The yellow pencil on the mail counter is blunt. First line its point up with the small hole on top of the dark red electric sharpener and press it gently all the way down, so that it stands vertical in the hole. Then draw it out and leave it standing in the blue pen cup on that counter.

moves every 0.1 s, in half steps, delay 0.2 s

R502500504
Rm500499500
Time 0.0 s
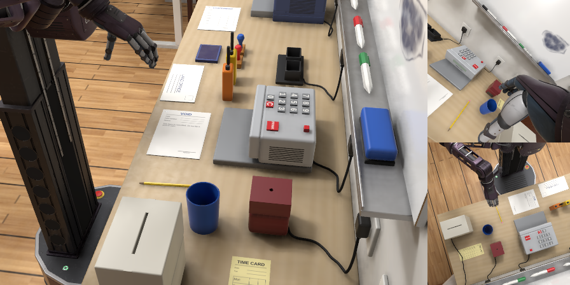C540 R459632473500600500599500484081t513490603i518589604m503590605r489590602l476588586e373597454

Ri498500500m500484499r500491501l500498501
Ri496500500m500463488r500464495l502480506
Ri496500500m501453468r502447473l505455497
Ri497500500m502465463r502457456l506449473
Rm501485474l503469461
Rm501496489l502490471
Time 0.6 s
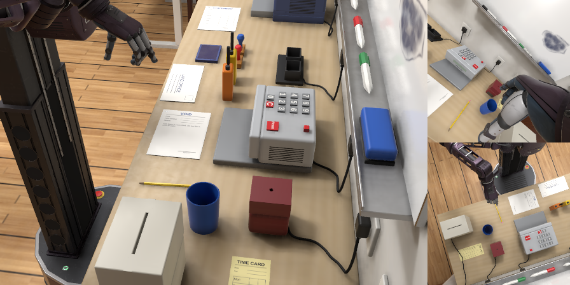C540 R459632473500600500599500484062t513490603i514589604m504540577r491536577l481542582e373597454

Rm500499495l500500487
Rt500501500i500499500m500500496r500501496l501500495
R504500503504504500500t500508501i500491500
R507504501512512501500t500512496i500486493
R513508503522522500500t500514490i500485487
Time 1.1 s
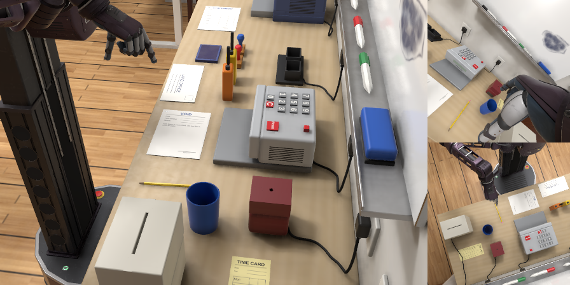C540 R459632473500600501599500483056t513492604i513585604m505537563r491534557l482533551e373597454

R517510503531530500500t500512487i500489488r500500499
R523512502543542500500t500511490i500490493
R528516502555554501500t501511495i501490498
R533518499563564504500t501511498i501495500
R538518496568570506500t500505499i500495500
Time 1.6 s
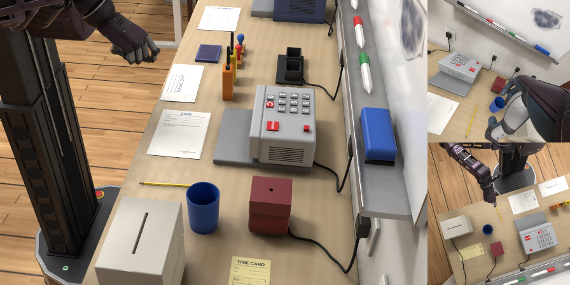C540 R463634474505595531589511455025t513513591i513564591m505537563r491534556l482533550e375598453

R541520492570574509500i500496500
R540522491569574512500t500499500
R538522487567576517500t500501500
R537524485566576520500t501500500
R537526484566576523500t500503499i500496499m500500499r500500499l500500499
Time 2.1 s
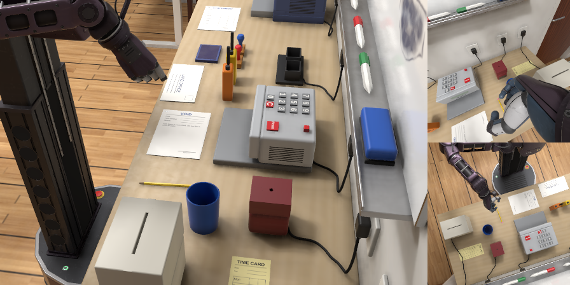C540 R474639472531564570546554430017t514518590i514558591m505537563r491534556l482533550e381602450

R537530484565576525500t500502500i500500501m501500500r501500500l500500499
R534534483564578528500t500504499i500497499m500500499r500500499
R531538482561578532500t500501500i500502500m500500501r500500501l500500501
R529540483560576534500t500500501
R526544485558576535500
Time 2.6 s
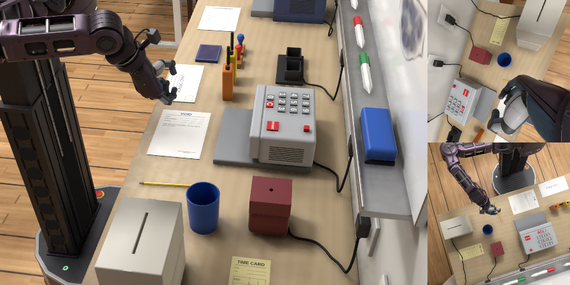C540 R483646467568536564488591461012t514522590i514556591m505537562r492534555l482533550e389608447

R520550487556576539500
R518552491555576542500r500500499
R514556493555576546500
R512558496552578550500
R507562501551576551500
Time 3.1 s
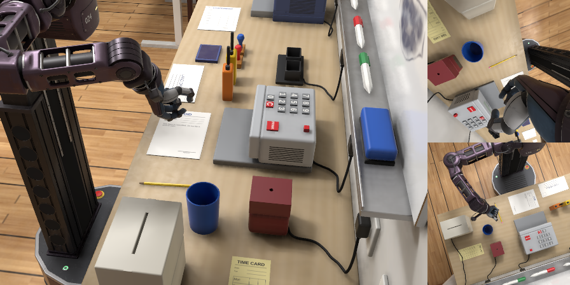C540 R489659463587540530452583529014t514521591i514558591m505537563r492534556l482533550e397625444

R503564505547576552500e525546505
R498568510546576555500e525534505
R496568513545576558500
R492574520542574560500
R490578525540574560500e524528508
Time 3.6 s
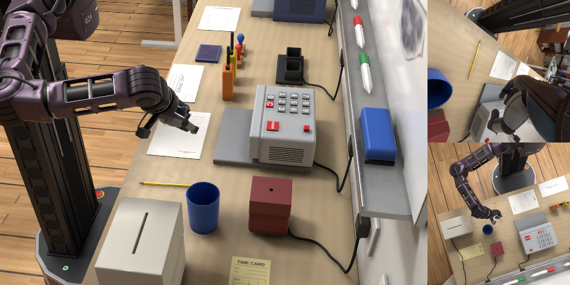C540 R489676462569572499464536586014t514521591i514558591m505537563r492533555l482533550e404638446

R490588528535570560500
R488600529530562559500
R490610525522546547500
R494606519510522529500
R496592513502506513500
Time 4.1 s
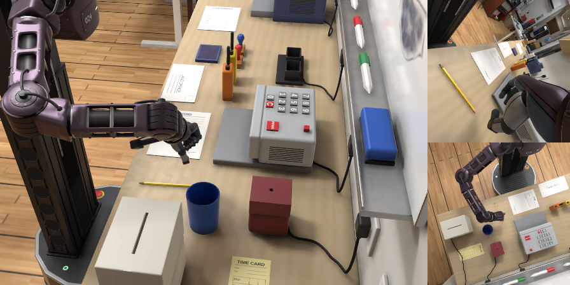C540 R485701468523597497509501600014t514521591i514558591m505537563r492533555l482533550e411648449

R496574506
R497554504
R499536503
R501518502
R501506502500500500500
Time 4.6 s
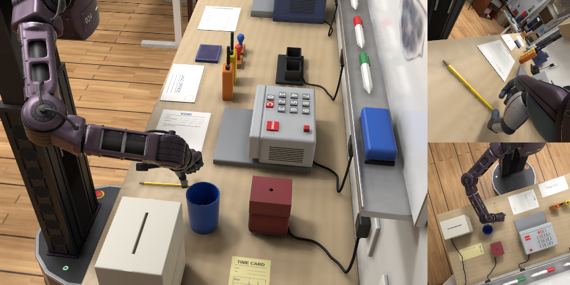C540 R484719470517599498511500599014t514521591i514558591m505537563r492533555l482533550e415657453

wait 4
R499498503
hold
R499498503
hold
hold
Rt501501499
R499502503t501506498i501496499m500500499l500500499
R500506504t500503499i500498500
R500510504t500506498i500494498m500500498r500500499
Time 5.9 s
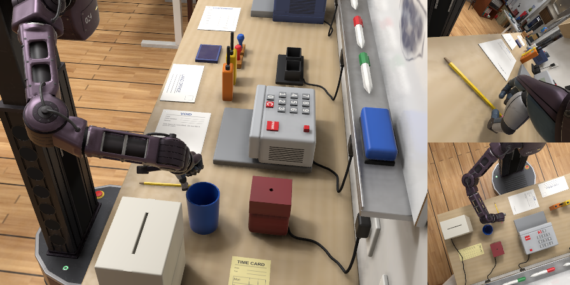C540 R485720470517599498511500599013t514521590i514558591m505537563r492533555l482533550e415657454

R500510504t500499501i500501501m500500501r500500501
R500510504t501503499i501495499m500500499r500500499
R500510504t500497501i500501501m500500501r500500501l500500501
R500510504t500498501
R498508505
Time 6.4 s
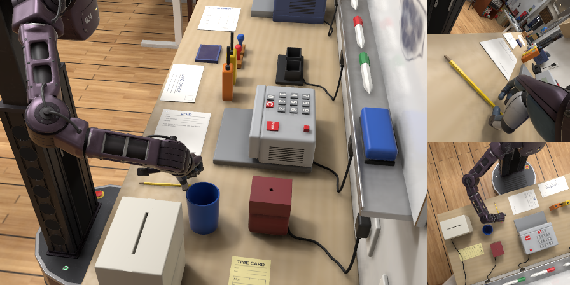C540 R485722470517599498511500599006t515526589i515553591m505536562r492533555l482533550e415659455

R500508504
R499508503
R499506503
R499506503
R501506502
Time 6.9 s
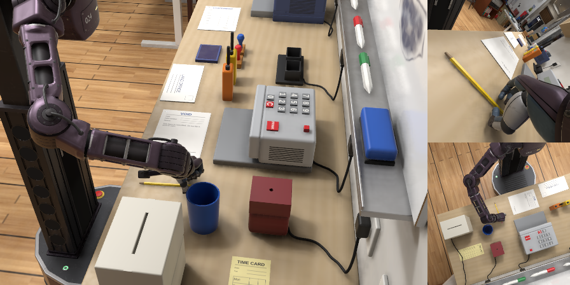C540 R485724471517599498511500599009t515524591i515555591m505536562r492533556l482533550e416660455

R500506500
R498506501
R499498503
hold
Ri500500501
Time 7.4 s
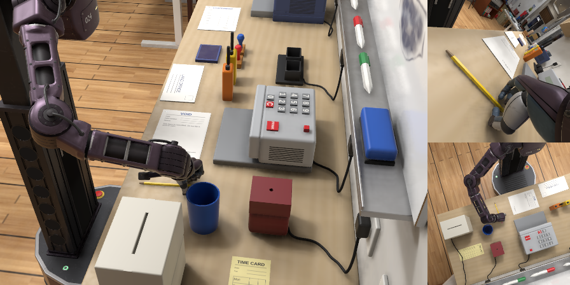C540 R485725471517599498511500599009t515524590i515555591m505536562r492533556l482533550e416660456

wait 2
Ri499500501
Rt500505500i500495500
hold
Ri501495500
Rt500502500i501495500
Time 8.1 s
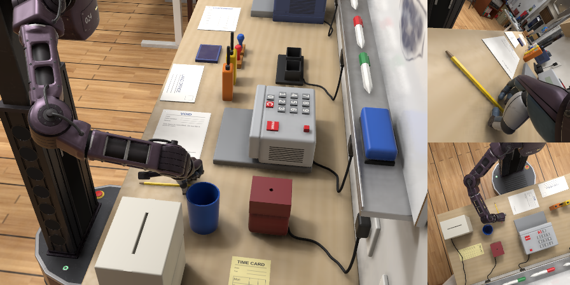C540 R485725471517599498511500599006t515526591i515552592m505536562r492533556l482533550e416660455

Ri501495500
Rt500499500i500495500
Rt500496500i500495500
Rt500503499i500498499r500500499l501500499
R500502500t501505498i501498498m500500498r500500498l501500498
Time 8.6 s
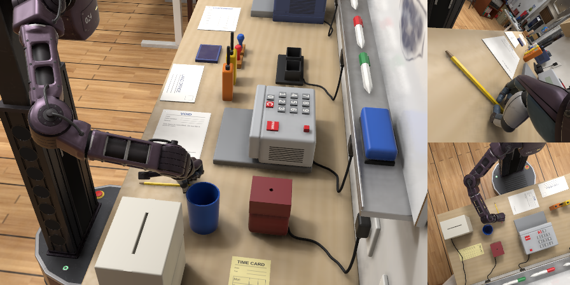C540 R485725471517599498511500599000t515528591i516545592m505536562r492533556l482533550e416660455

Rt501507498i501498498m500500497r500500497
R499502503t500504498i500497498l500500498
Rt500505498i500496498m500500497r500500497l500500498
R499502503i500495498m500500497
Rt501506498i501495498r500500498l501500498
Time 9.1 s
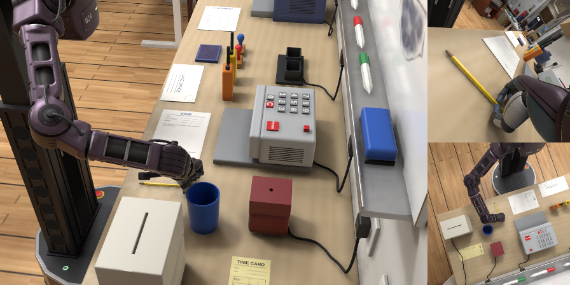C540 R485725471517599498511500599000t515529590i516544591m505536559r492533553l482533548e416660456

Rt501507497i501494497m500500497r500500498
Ri501493496r500501498l500501498
Rt501509496
Ri502492496m500501498
Rt501510495i502491495r500501499l500501499
R501498502
R501494502t501508496i501493496r500501498l500501499
R501486502t501507497i501494497m500500499l500501499
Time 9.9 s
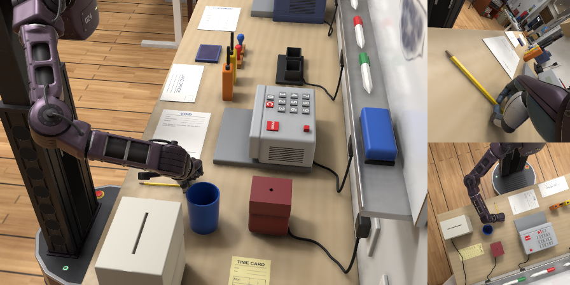C540 R485725471517599498511500599000t515529590i516544591m505538554r492535549l482534544e416660456

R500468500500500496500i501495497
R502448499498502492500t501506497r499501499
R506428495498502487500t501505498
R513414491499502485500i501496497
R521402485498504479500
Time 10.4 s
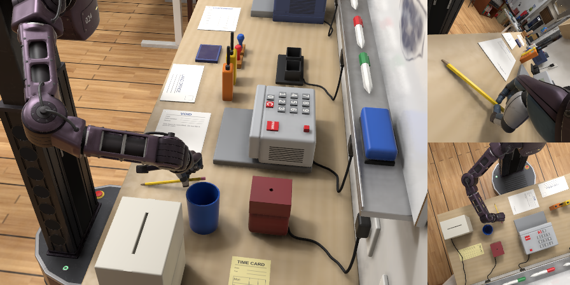C540 R486716470522598497512501599000t515530590i516544592m505538553r491536547l482535543e413655452

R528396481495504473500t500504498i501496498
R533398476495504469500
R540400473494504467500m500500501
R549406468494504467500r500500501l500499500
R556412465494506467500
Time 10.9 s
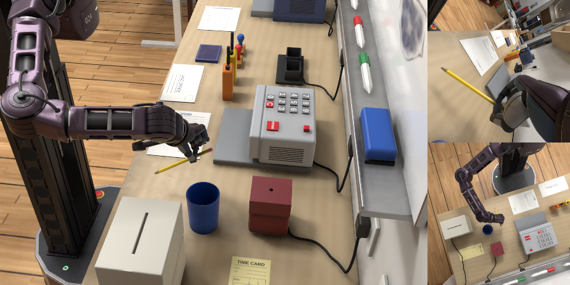C540 R494690464544590492516501599000t515530590i516544592m505538553r491536547l482535543e408644448

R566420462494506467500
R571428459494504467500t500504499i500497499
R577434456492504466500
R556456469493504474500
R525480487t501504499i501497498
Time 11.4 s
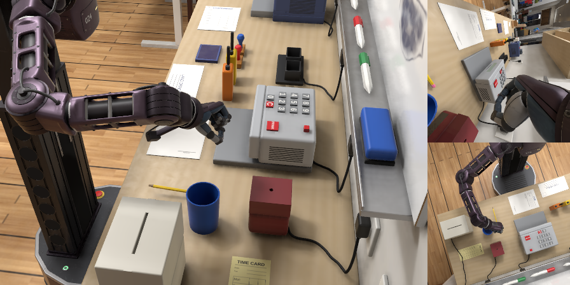C540 R511670454567573486520501598000t515532589i516542591m505538554r491536548l481535543e416644449

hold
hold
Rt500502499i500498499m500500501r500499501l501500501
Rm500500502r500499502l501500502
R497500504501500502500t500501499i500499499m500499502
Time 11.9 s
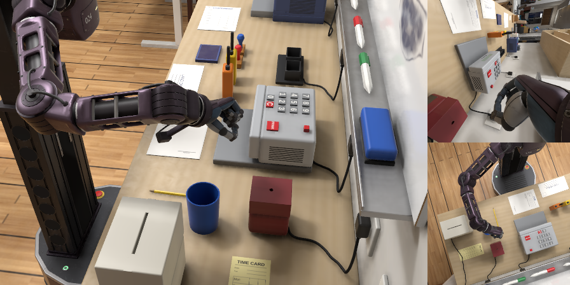C540 R514667452570569485521501598000t515533590i517542591m505537555r491535549l482534544e417645449

R489504505501500506500t500496501i499506500m500499504r500499502
R478510509502500513500t500490501i499513501m500500505r500498503l501498503
R469518514503500519500t500489502i498515501m500500505r500498503
R457530517507500526500i498510500m500500504r500499503l500499502
R444546522507500532500t500496500l500500502
R437562526508500534500
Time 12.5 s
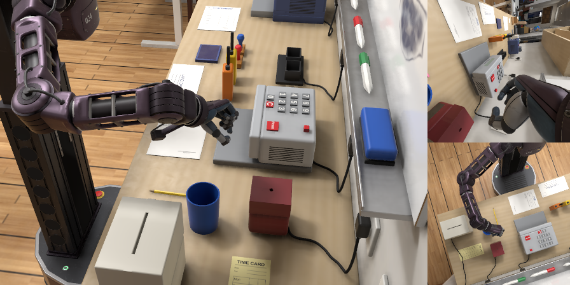C540 R508671454561578486521501598012t514522592i515557592m505537561r492533553l482533548e415643448

R437572526508498534500r500500501
R440580524507498532500l500500501
R444584522507500532500r500501501l500500501
R446588521507500530500
R451592518506500529500
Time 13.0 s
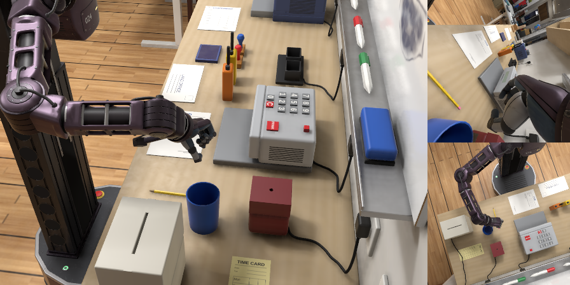C540 R492690459537593492520500598014t514521591i514558591m505537562r492533555l482533549e409644448

R459590516504500525500
R469584514504500521500
R479572511503500514500
R488560506
R493544504
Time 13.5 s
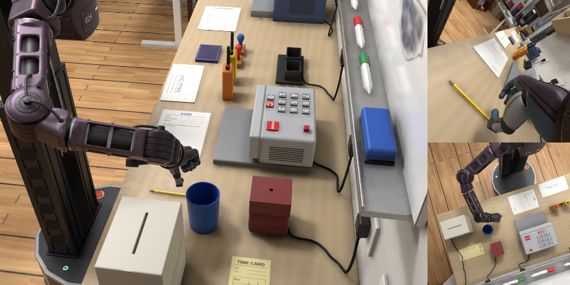C540 R482712463518598496520500598014t514521591i514558591m505537562r492534555l482533550e410651450

R497530504
R499516503
hold
hold
hold
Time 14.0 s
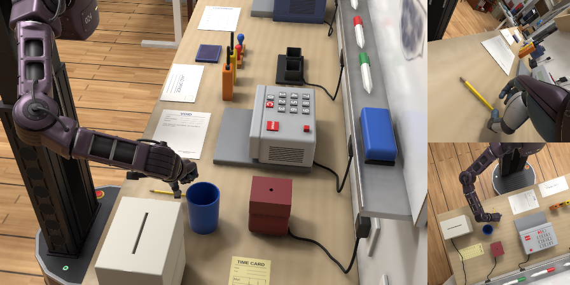C540 R481720463517598496520500598014t514521591i514558591m505537562r492534555l482533550e411654452

R498500501t500502499i500499500
R499506503t500505498i501496499m500500498r500500498l500500499
R501510502t500502500i500499500m499500500r500500501l501500500
R501510502t500503499i500497499m500500499r500500499l500500499
R501508502t500499500i500499500m500500501r500500501l500500501
R499510503t500501499i500497499m500500499r500500499l500500499
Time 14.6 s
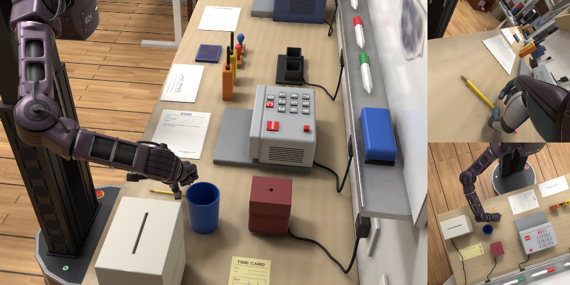C540 R481721463517598496520500598009t514524590i514555591m505536561r492534555l482533549e411655452

R499510503t500499500i500499500m500500501r500500501l500500501
R498508501t500503500i500497500m500500499r500500499l500500499
R501506502t500499501i500501501m500500501r500500501l500500501
R501506502t500499501
R499506503
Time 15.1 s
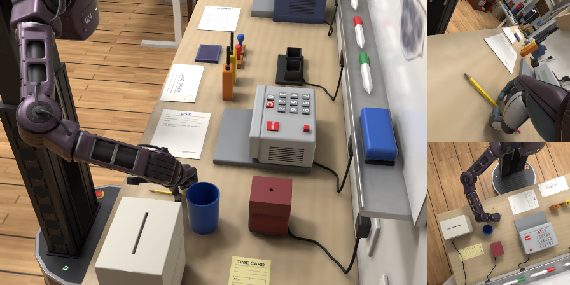C540 R481724463517598496520500598007t514525590i515553591m505536561r492534555l482533549e412657453

R498506501
R499506503
R501508502
R501508502
R499498503i499501501
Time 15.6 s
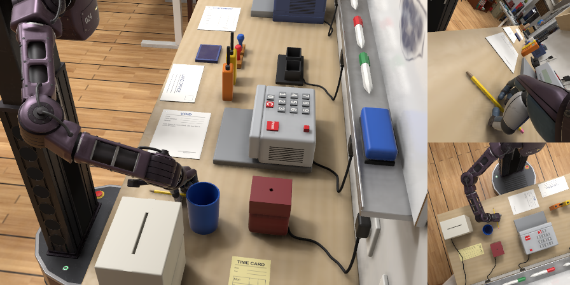C540 R481725463517598496520500598009t514524590i515554591m505536562r492534556l482533550e412658453

hold
hold
hold
Ri499501501
hold
Rt500505500i500496501
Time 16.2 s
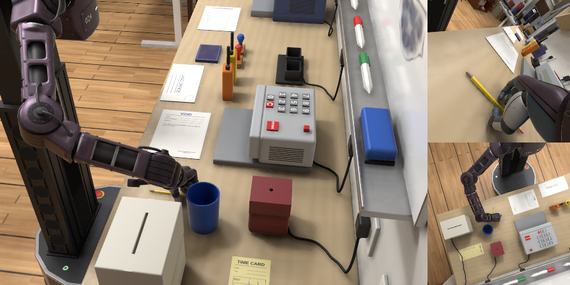C540 R481725463517598496520500598009t514524590i515554591m505536562r492534556l482533550e412657453

R500500500i500495500
Ri501495500
Ri501495500
Rt500501500i500495500
Rt500499500i500495500
Rt500496500i500495500
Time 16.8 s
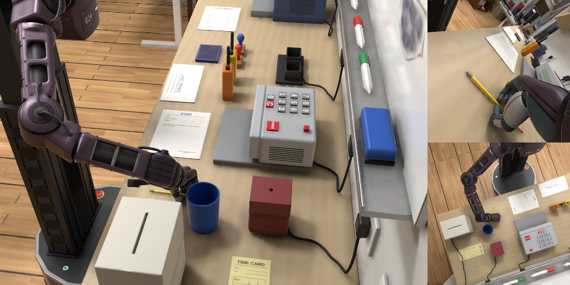C540 R481725463517598496520500598000t514529590i516547592m505536562r492534556l482533550e412657453

Rt500501499i500499499
Rt501506498i501497498m500500499r500500498l501500498
Rm500500497
R500502504r500500497
Ri500496498m500500497l500500498
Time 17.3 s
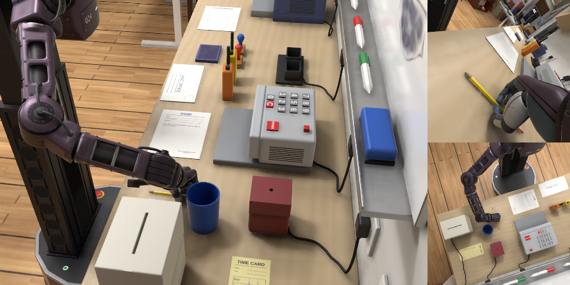C540 R481725463517598496520500598000t515529590i516545591m505536561r492534554l482533549e412657453

R499504503t500505498i500495498m500500497r500500498
Rt501506497i501495497r500500498l501500498
R501502502t501507497i501494497m500500497r500500498l501501498
Rt501508496i501493496r500500498
Rt501509496m500500498r500500498l500500498
Ri502492496m500501498r500501498l500500498
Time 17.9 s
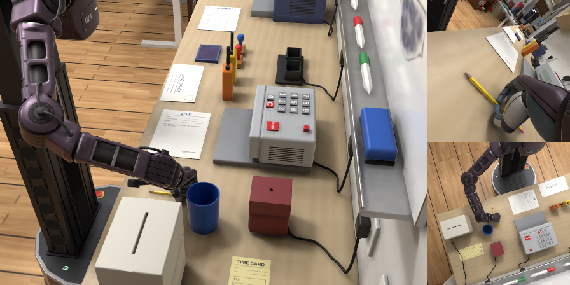C540 R481725463517598496520500598000t515529590i516544591m505536555r492534550l483533545e412658453

Rt501510495
R501500502t501509496r500501499l500501499
R499494503499498498500t501508496i501494496r500501499
R500488504498494496500t501507497i501495497
R500476509496490493500t501506497m500500499l500501499
R499462512496486488500r499501499
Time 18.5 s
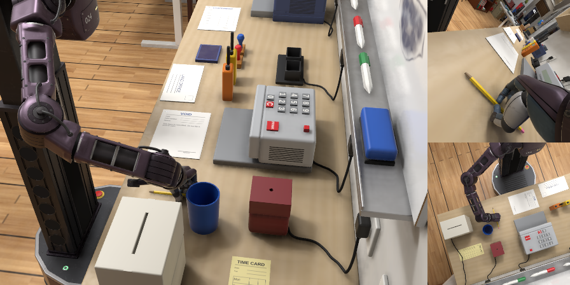C540 R481724463518598496518500598000t515530590i516544591m505537553r492535548l482534543e412657453

R498448514494484483500t501505498i501496498
R498438514494482479500
R500430513491480473500
R503424510489480470500t500504498
R505422506489482465500m500500501l500500501
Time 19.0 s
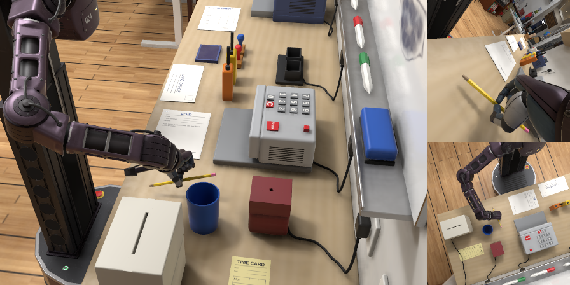C540 R482711466534594494505504600000t515530590i516545592m505537552r491536547l482535542e406649449

R508424503491486464500
R512428501490490463500
R515432499488492463500
R518438495488494463500r500500501
R521442494488498463500
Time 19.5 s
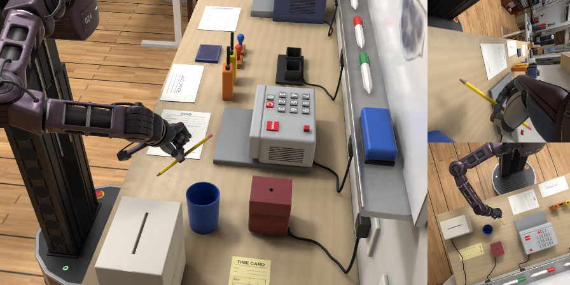C540 R485692466562578491496515599000t515530590i516545592m505537553r491536547l481535543e398634445

R527444491487502462500
R532446488487506462500
R538452483490508463500
R544456480492512462500
R547462478493516463500
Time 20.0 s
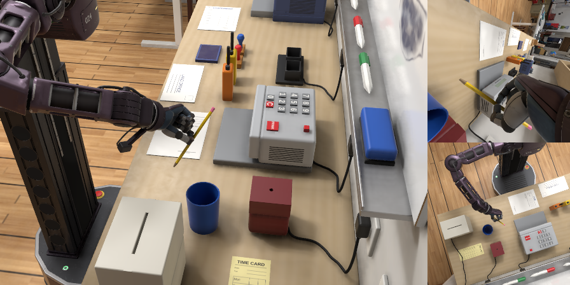C540 R492677463583552482505525597000t514530590i516545592m505537553r491536548l481535543e395622444

R547468478495518464500
R548474480499522467500
R549478477500524469500
R550482479501526470500
R550486479502528470500
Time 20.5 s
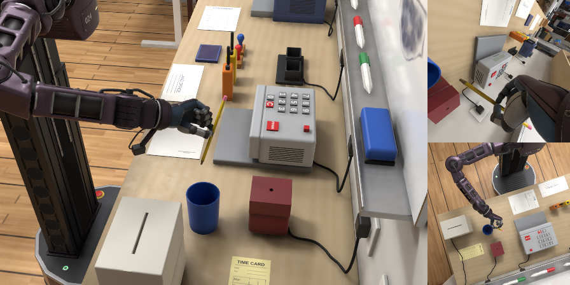C540 R504669456591525466528523593000t514530590i516545592m505537553r491536548l481535543e396629445

R550490479506530472500
R547496478508532476500t501503499
R548498480510534479500
R546502481509534482500
R549504482511536486500
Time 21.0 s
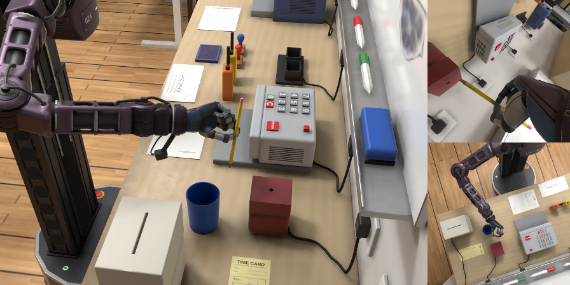C540 R516666448582508443556509582000t515530590i516544592m505537553r491536548l481535543e403643447

R549508482511536490500
R547512483513538495500
R545514483513538500500
R540516486512534505500
R535516489512530510500
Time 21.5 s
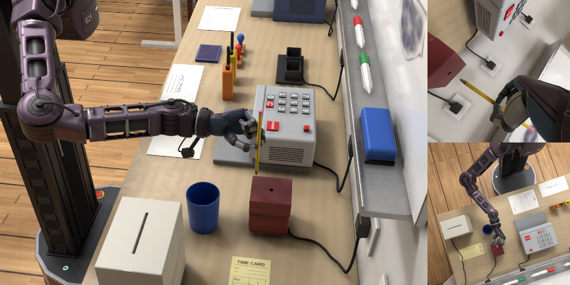C540 R527669442561510421579497561000t515530590i516544592m505537553r491536548l481535543e417653452

R526516493511524512500
R518514495508520512500
R513512498505514509500
R506510499504508507500
R503506501
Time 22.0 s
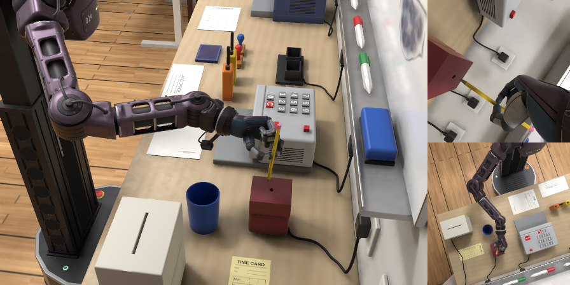C540 R533673439542521412590501543000t515530590i516544592m505537553r491536548l481535543e429656457

hold
hold
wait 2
R498498501498500496500
R496496502495500496500
R496494502492500493500
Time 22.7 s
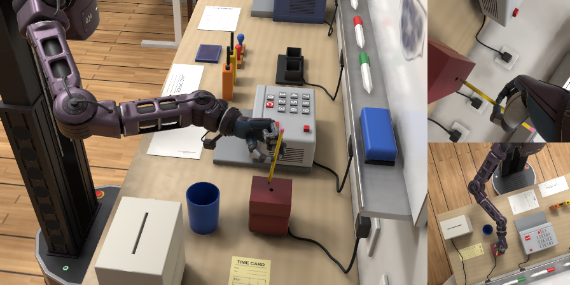C540 R534674439541522411591501542000t515530590i516544592m505537553r491536548l481535543e429656458

R497492504491500491500
R499494503490500489500
R499496503491500491500
R498498501493500495500
R499500503
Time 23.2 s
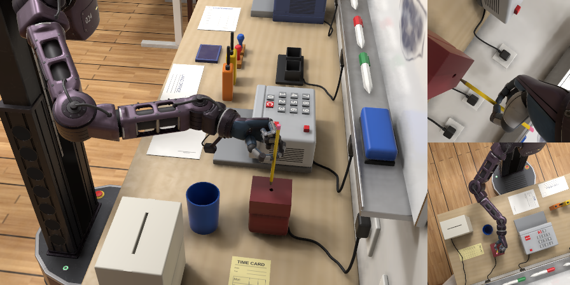C540 R534673439542513410591498542000t515530590i516544592m505537553r491536548l481535543e428659459

R499502503
R499500503499500498500
hold
hold
hold
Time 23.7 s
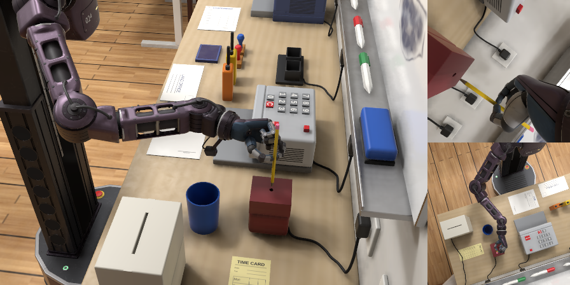C540 R534673439542511410591497542000t515530590i516544592m505537553r491536548l481535543e428659459

R499500503
R499502503
R499506503501500502500
R499506503
R499506503
R499506503
R498506501
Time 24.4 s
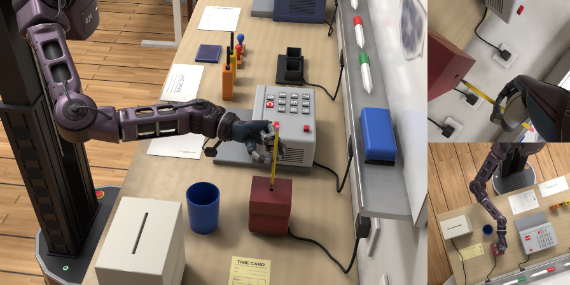C540 R534675439542511410591498542000t515530590i516544592m505537553r491536548l481535543e428660459

R498506501
R499508503
R499508503
R499510503
R499510503
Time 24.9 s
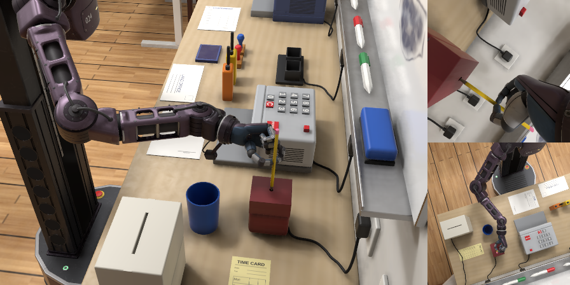C540 R534677439542511410591498542000t515530590i516544592m505537553r491536548l481535543e429661460

R499510503
R499510503
R499510503
R498510501
R498510501t500503499i501496497
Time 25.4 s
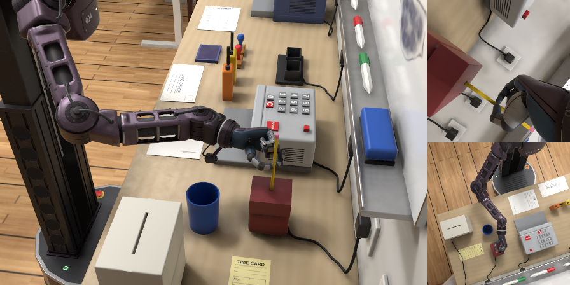C540 R534680439542511410591498542000t515530590i516544592m505537553r491536548l481535543e429663461

R499510503
R499512503
R499512503
R499512503
R497510504
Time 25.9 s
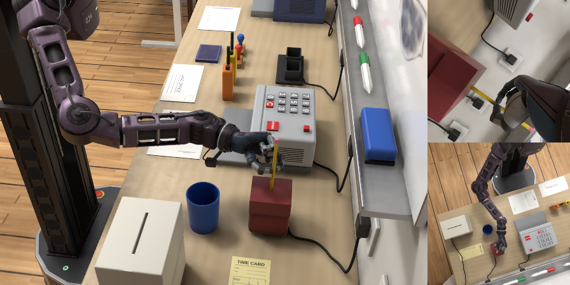C540 R534683439542511410591498542000t515530590i517544591m505537553r491536548l481535543e429664462

R497510504
R499508503
hold
R498504501
hold
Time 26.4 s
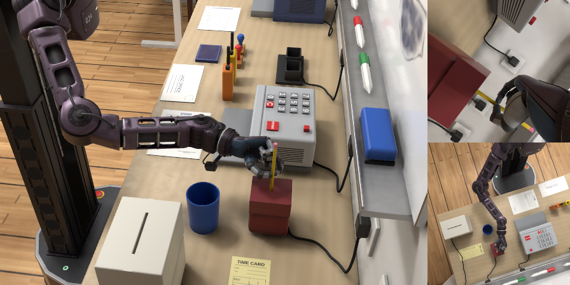C540 R534686439542511410591498542000t515530590i517544591m505537553r491536548l481535543e429666463

R499504503
hold
R499504503
R499504503
R499498503
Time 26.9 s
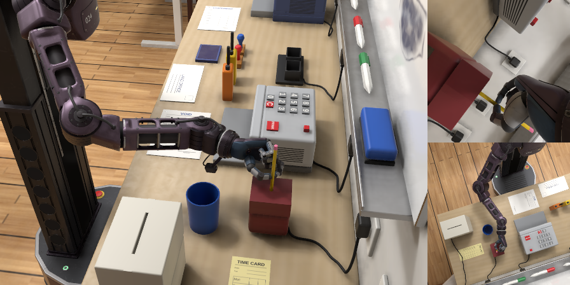C540 R534687439542511410591498542000t514530591i517544591m505537553r491536548l481535543e429666464

hold
hold
hold
hold
hold
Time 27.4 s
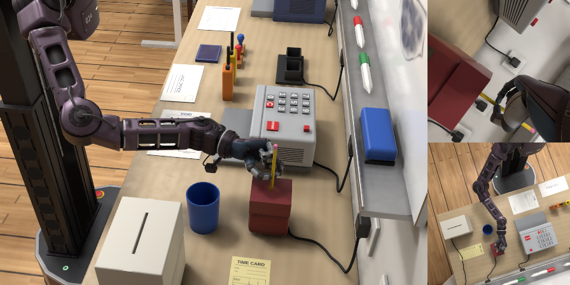C540 R534687439542511410591498542000t514530591i517544591m505537553r491536548l481535543e429666464

hold
R499500503
hold
hold
hold
hold
Rt502503498
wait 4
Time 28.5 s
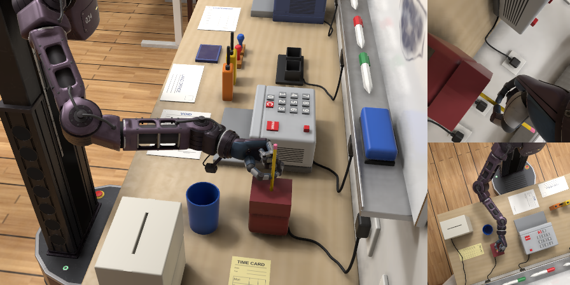C540 R534687439542511410591498542000t515529590i517544591m505537553r491536548l481535543e429666464

hold
hold
hold
hold
Rt501502500i500498499
Rt500500501i500499500
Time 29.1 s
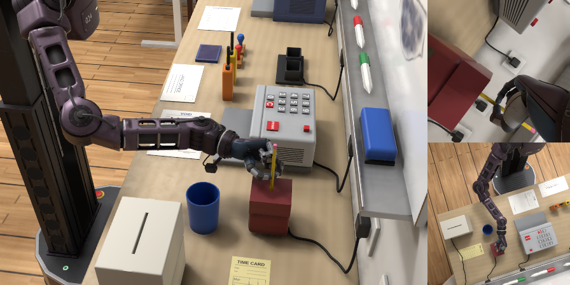C540 R534687439542511410591498542000t515529590i517544591m505537553r491536548l481535543e429666464

Rt500498500i500502500
Rt500495500i500504500
Rt500492501i500510500m500500502r500500501l500500501
Rt500497500i499508500m500500505r500499504l500498502
Ri498505500m500500505r500500503l501497503
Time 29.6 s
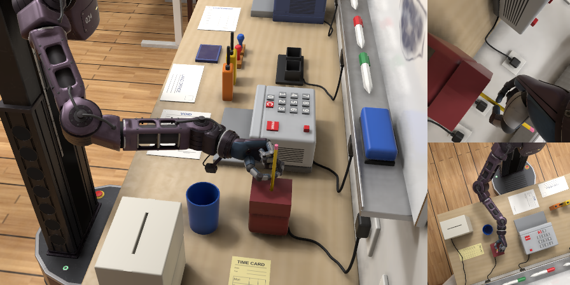C540 R534687439542511410591498542006t515525591i517549591m505537554r491536548l481535544e429666464

Ri498502500m500500505r500499505l501499504
R498496501m500499504r500498503
R498492501r500499503l500500502
R498482501m500500502
R499474503l500500501
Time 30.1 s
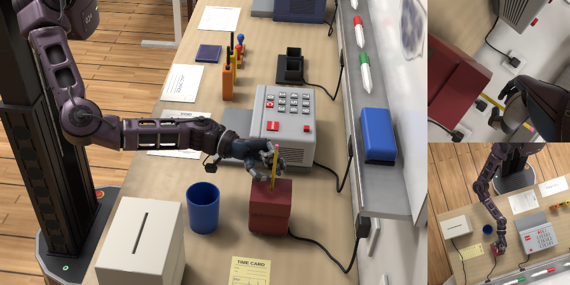C540 R533686439542511410591498542008t515524590i515554591m505536561r491534554l482533548e429666464

R499466503l501500501
R501460502
R501458502
R499462503
R498470501
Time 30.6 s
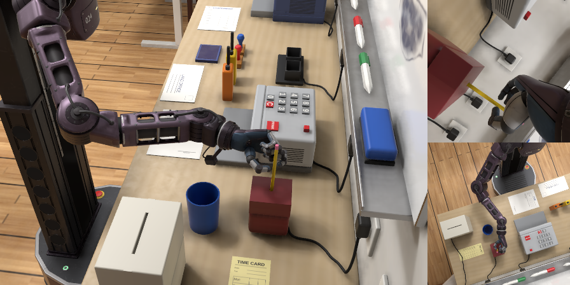C540 R534678439542511410591498542009t515524590i515554591m505537562r491534555l482533550e429662461

R498480501
R499486503
R499492503
hold
hold
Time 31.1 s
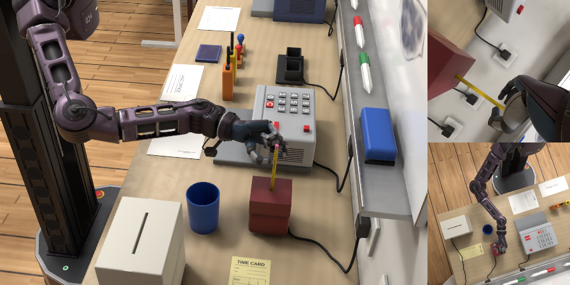C540 R534674439542511410591498542009t515524590i515554591m505537562r491534555l482533550e428660459

Rt499505500i500495500
hold
Rt500504500
Ri500495500
hold
Rt500502500i500495500
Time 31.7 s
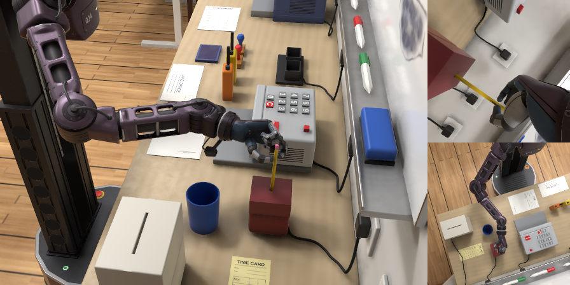C540 R534674439542511410591498542001t514529590i515549592m505537562r491534555l482533550e428660459

Rt500503500i501495500
Rt500504500
Rt500501499i500498499
Rt501504497i501496496m500500499r500500499l500500499
Rt501507495i501493494m500500497r500500497l500500498
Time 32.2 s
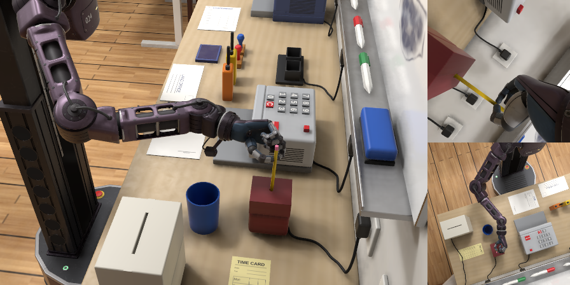C540 R534674439542511410591498542000t514530591i516545593m505537562r491534555l482533550e428660459

hold
Rt501508496i502493496m500500497l501500498
Rm500500497r500500498l501501498
Rr500500498
Rm500500497r500500498l500500498
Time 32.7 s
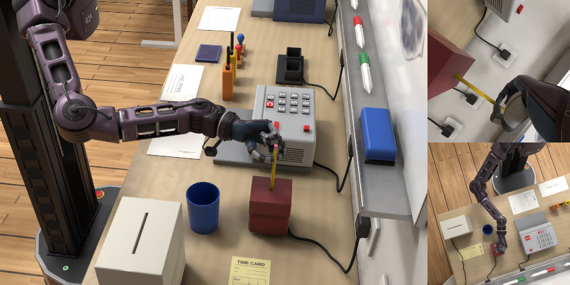C540 R534674439542511410591498542000t515530590i519545592m505537558r491534552l483533547e428660459

hold
Rm500500498r500500498l500500498
R499494503t500506497i497493496m500500498r500501498
R499488503t501506497i497494496m500500498r500501498
R501478502m500501498l500501499
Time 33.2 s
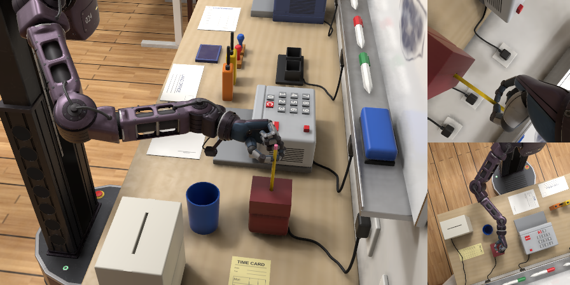C540 R534674439542512410591498542000t515531590i519545592m506537555r492534549l482534544e428660459

R499470503t502505498i501496498r500501499
R499462503r500501499
R499456503l500501500
R498454501
R498454501501500502500m500500501
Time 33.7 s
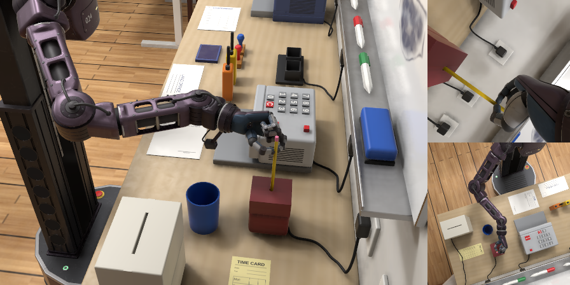C540 R534666439542512410591498542000t515530591i516544592m506538553r492536548l482535543e429656457

R493462499504502503500
R484472495505506502500
R462480492508508503500
R441484490512508505500
R416490489513510507500
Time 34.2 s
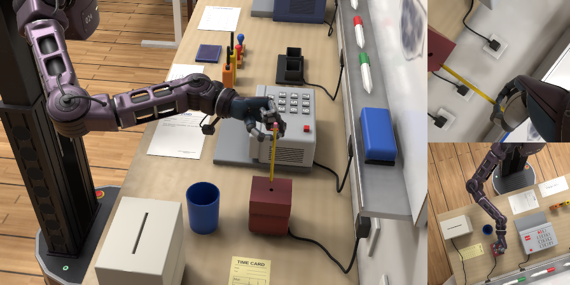C540 R530658437539516409592498539000t515530591i516544592m505538554r492536547l482535543e427651454

R401496487512512505500e424452465
R400504488513512504500
R406510487513510504500
R420516489512510505500
R438518489511510503500r500500501
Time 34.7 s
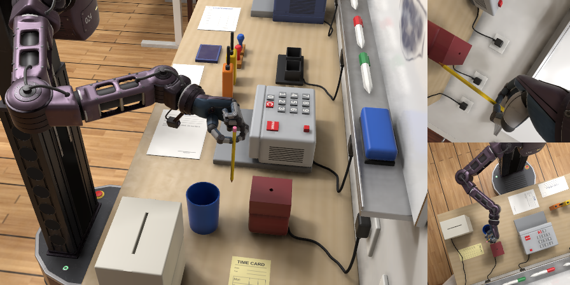C540 R507658434530528409595498531000t515530591i516544592m505538554r492536547l482535543e409640446

R461520491511508503500
R480518492508506503500
R494510496505504502500
R497504499
hold
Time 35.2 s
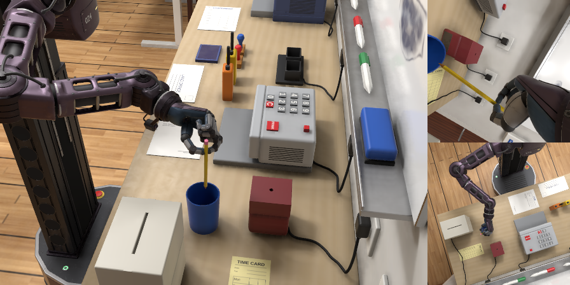C540 R498663431524535410597498525000t515530591i516544592m505538554r492536548l482535543e402634445

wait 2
R501508502
R501520502501500502500
R501534502
R502544504501500502500
R502556504501500502500
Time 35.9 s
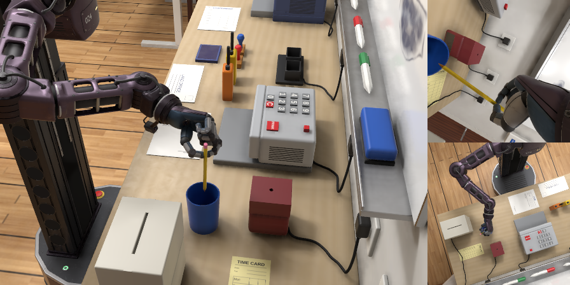C540 R497666431524536410597499525000t515530591i516544592m505538554r492536548l482535543e402636445

R499564503502500504500
R499564503
R499560503503500501500
R500554500503500501500
R501544502
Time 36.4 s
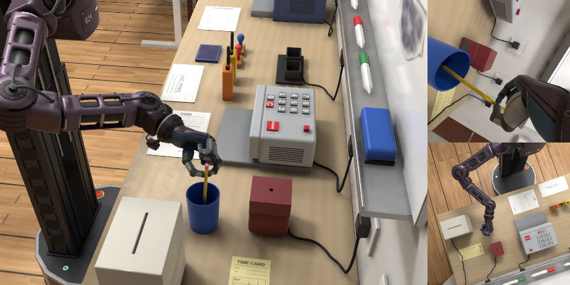C540 R498681431523537410597501525000t515530591i516544592m505538554r492536548l482535543e404643447

R499536503501500502500
R499526503
R499516503501498502500
R501508502
R501504502
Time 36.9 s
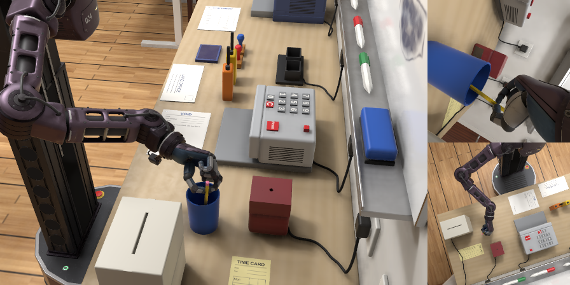C540 R498691431523539411597501525000t515530591i516544592m505538554r492536548l482535543e405647448

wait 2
R499498503
hold
Rt501502499i500498499
Rt501500500i500499500
Rt500498500i500502500
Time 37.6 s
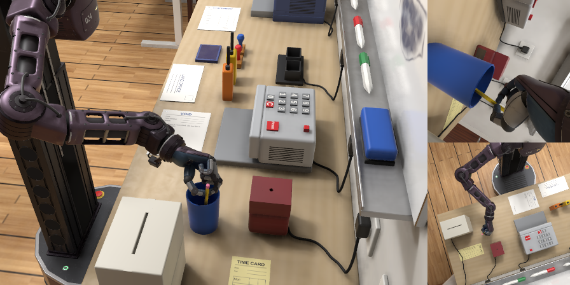C540 R498691431523539411597501526000t515530591i516544592m505538554r492536548l482535543e405648448

Rt500496500i500505500
Rt499490500i499513500m500499502r500500502l500500501
Rt498482501i497522499m500499504r500500503l501498503
Rt498479505i497523504m500500505r500500503l500499503
Rt498485504m500500505r500499504l500498504
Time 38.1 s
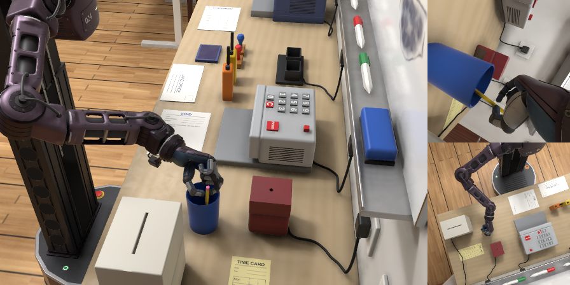C540 R498691431523539411597501526010t515523591i516554592m505537555r492535549l482535544e405648448

Rm500500504r500498503l500499503
Rm500499503r500499503
Rl501500501
R500498504m500500501l501500501
Rr500500501l500500501
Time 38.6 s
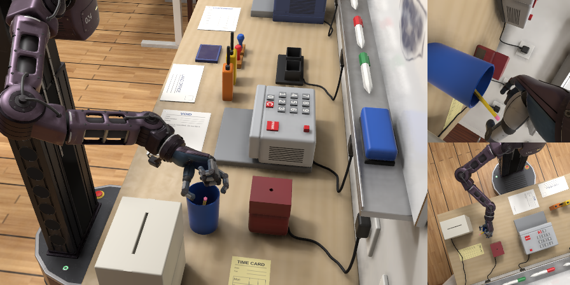C540 R498691431523539411597501526037t513505595i513573596m505536562r492534555l482533549e405648448

R498500505l500500501
R497496508
R496492513
R495482521
R494470528
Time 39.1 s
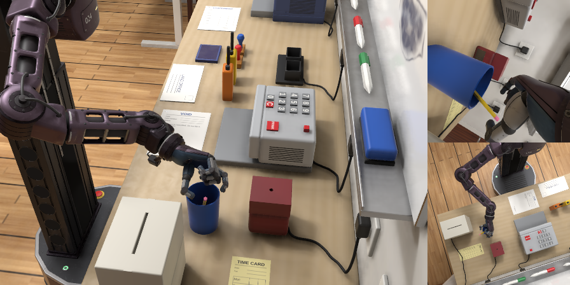C540 R497691432523539411597501526037t513505595i513573596m505537562r492534556l482533550e405647448

R492454533
R491438536
R492426533
R494424528
R496428522
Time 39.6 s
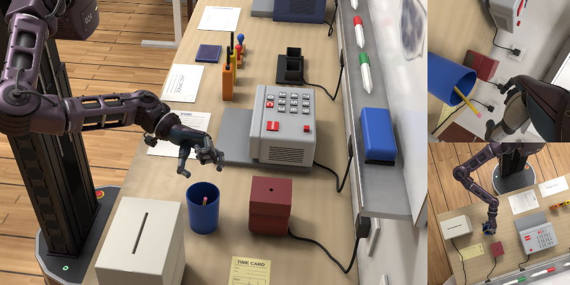C540 R495678440523539411597501526038t513505595i513573596m505537562r492534556l482533550e404642447

R497436515
R499448512
R497462508
R499476507
hold
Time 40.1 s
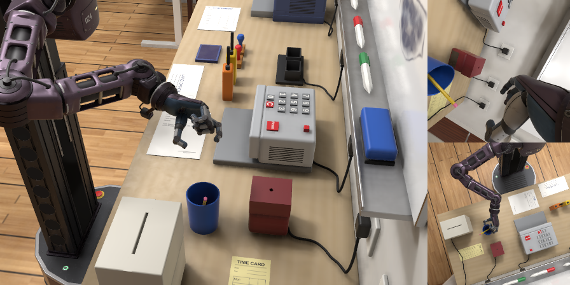C540 R494664443523539411597501526038t513505595i513573596m505537562r492534556l482533550e403637446

hold
R501498502
hold
hold
hold
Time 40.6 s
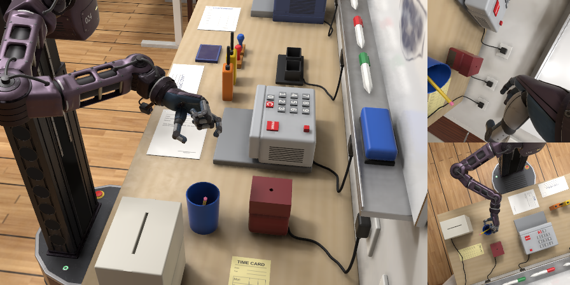C540 R494663443523539411597501526038t513505595i513573596m505537562r492534556l482533550e403636445

hold
hold
hold
hold
hold
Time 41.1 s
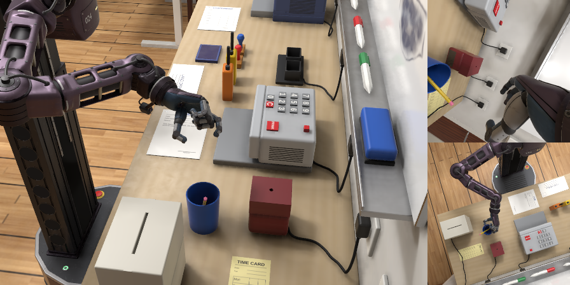C540 R494663443523539411597501526038t513505595i513573596m505537562r492534556l482533550e403636445

done
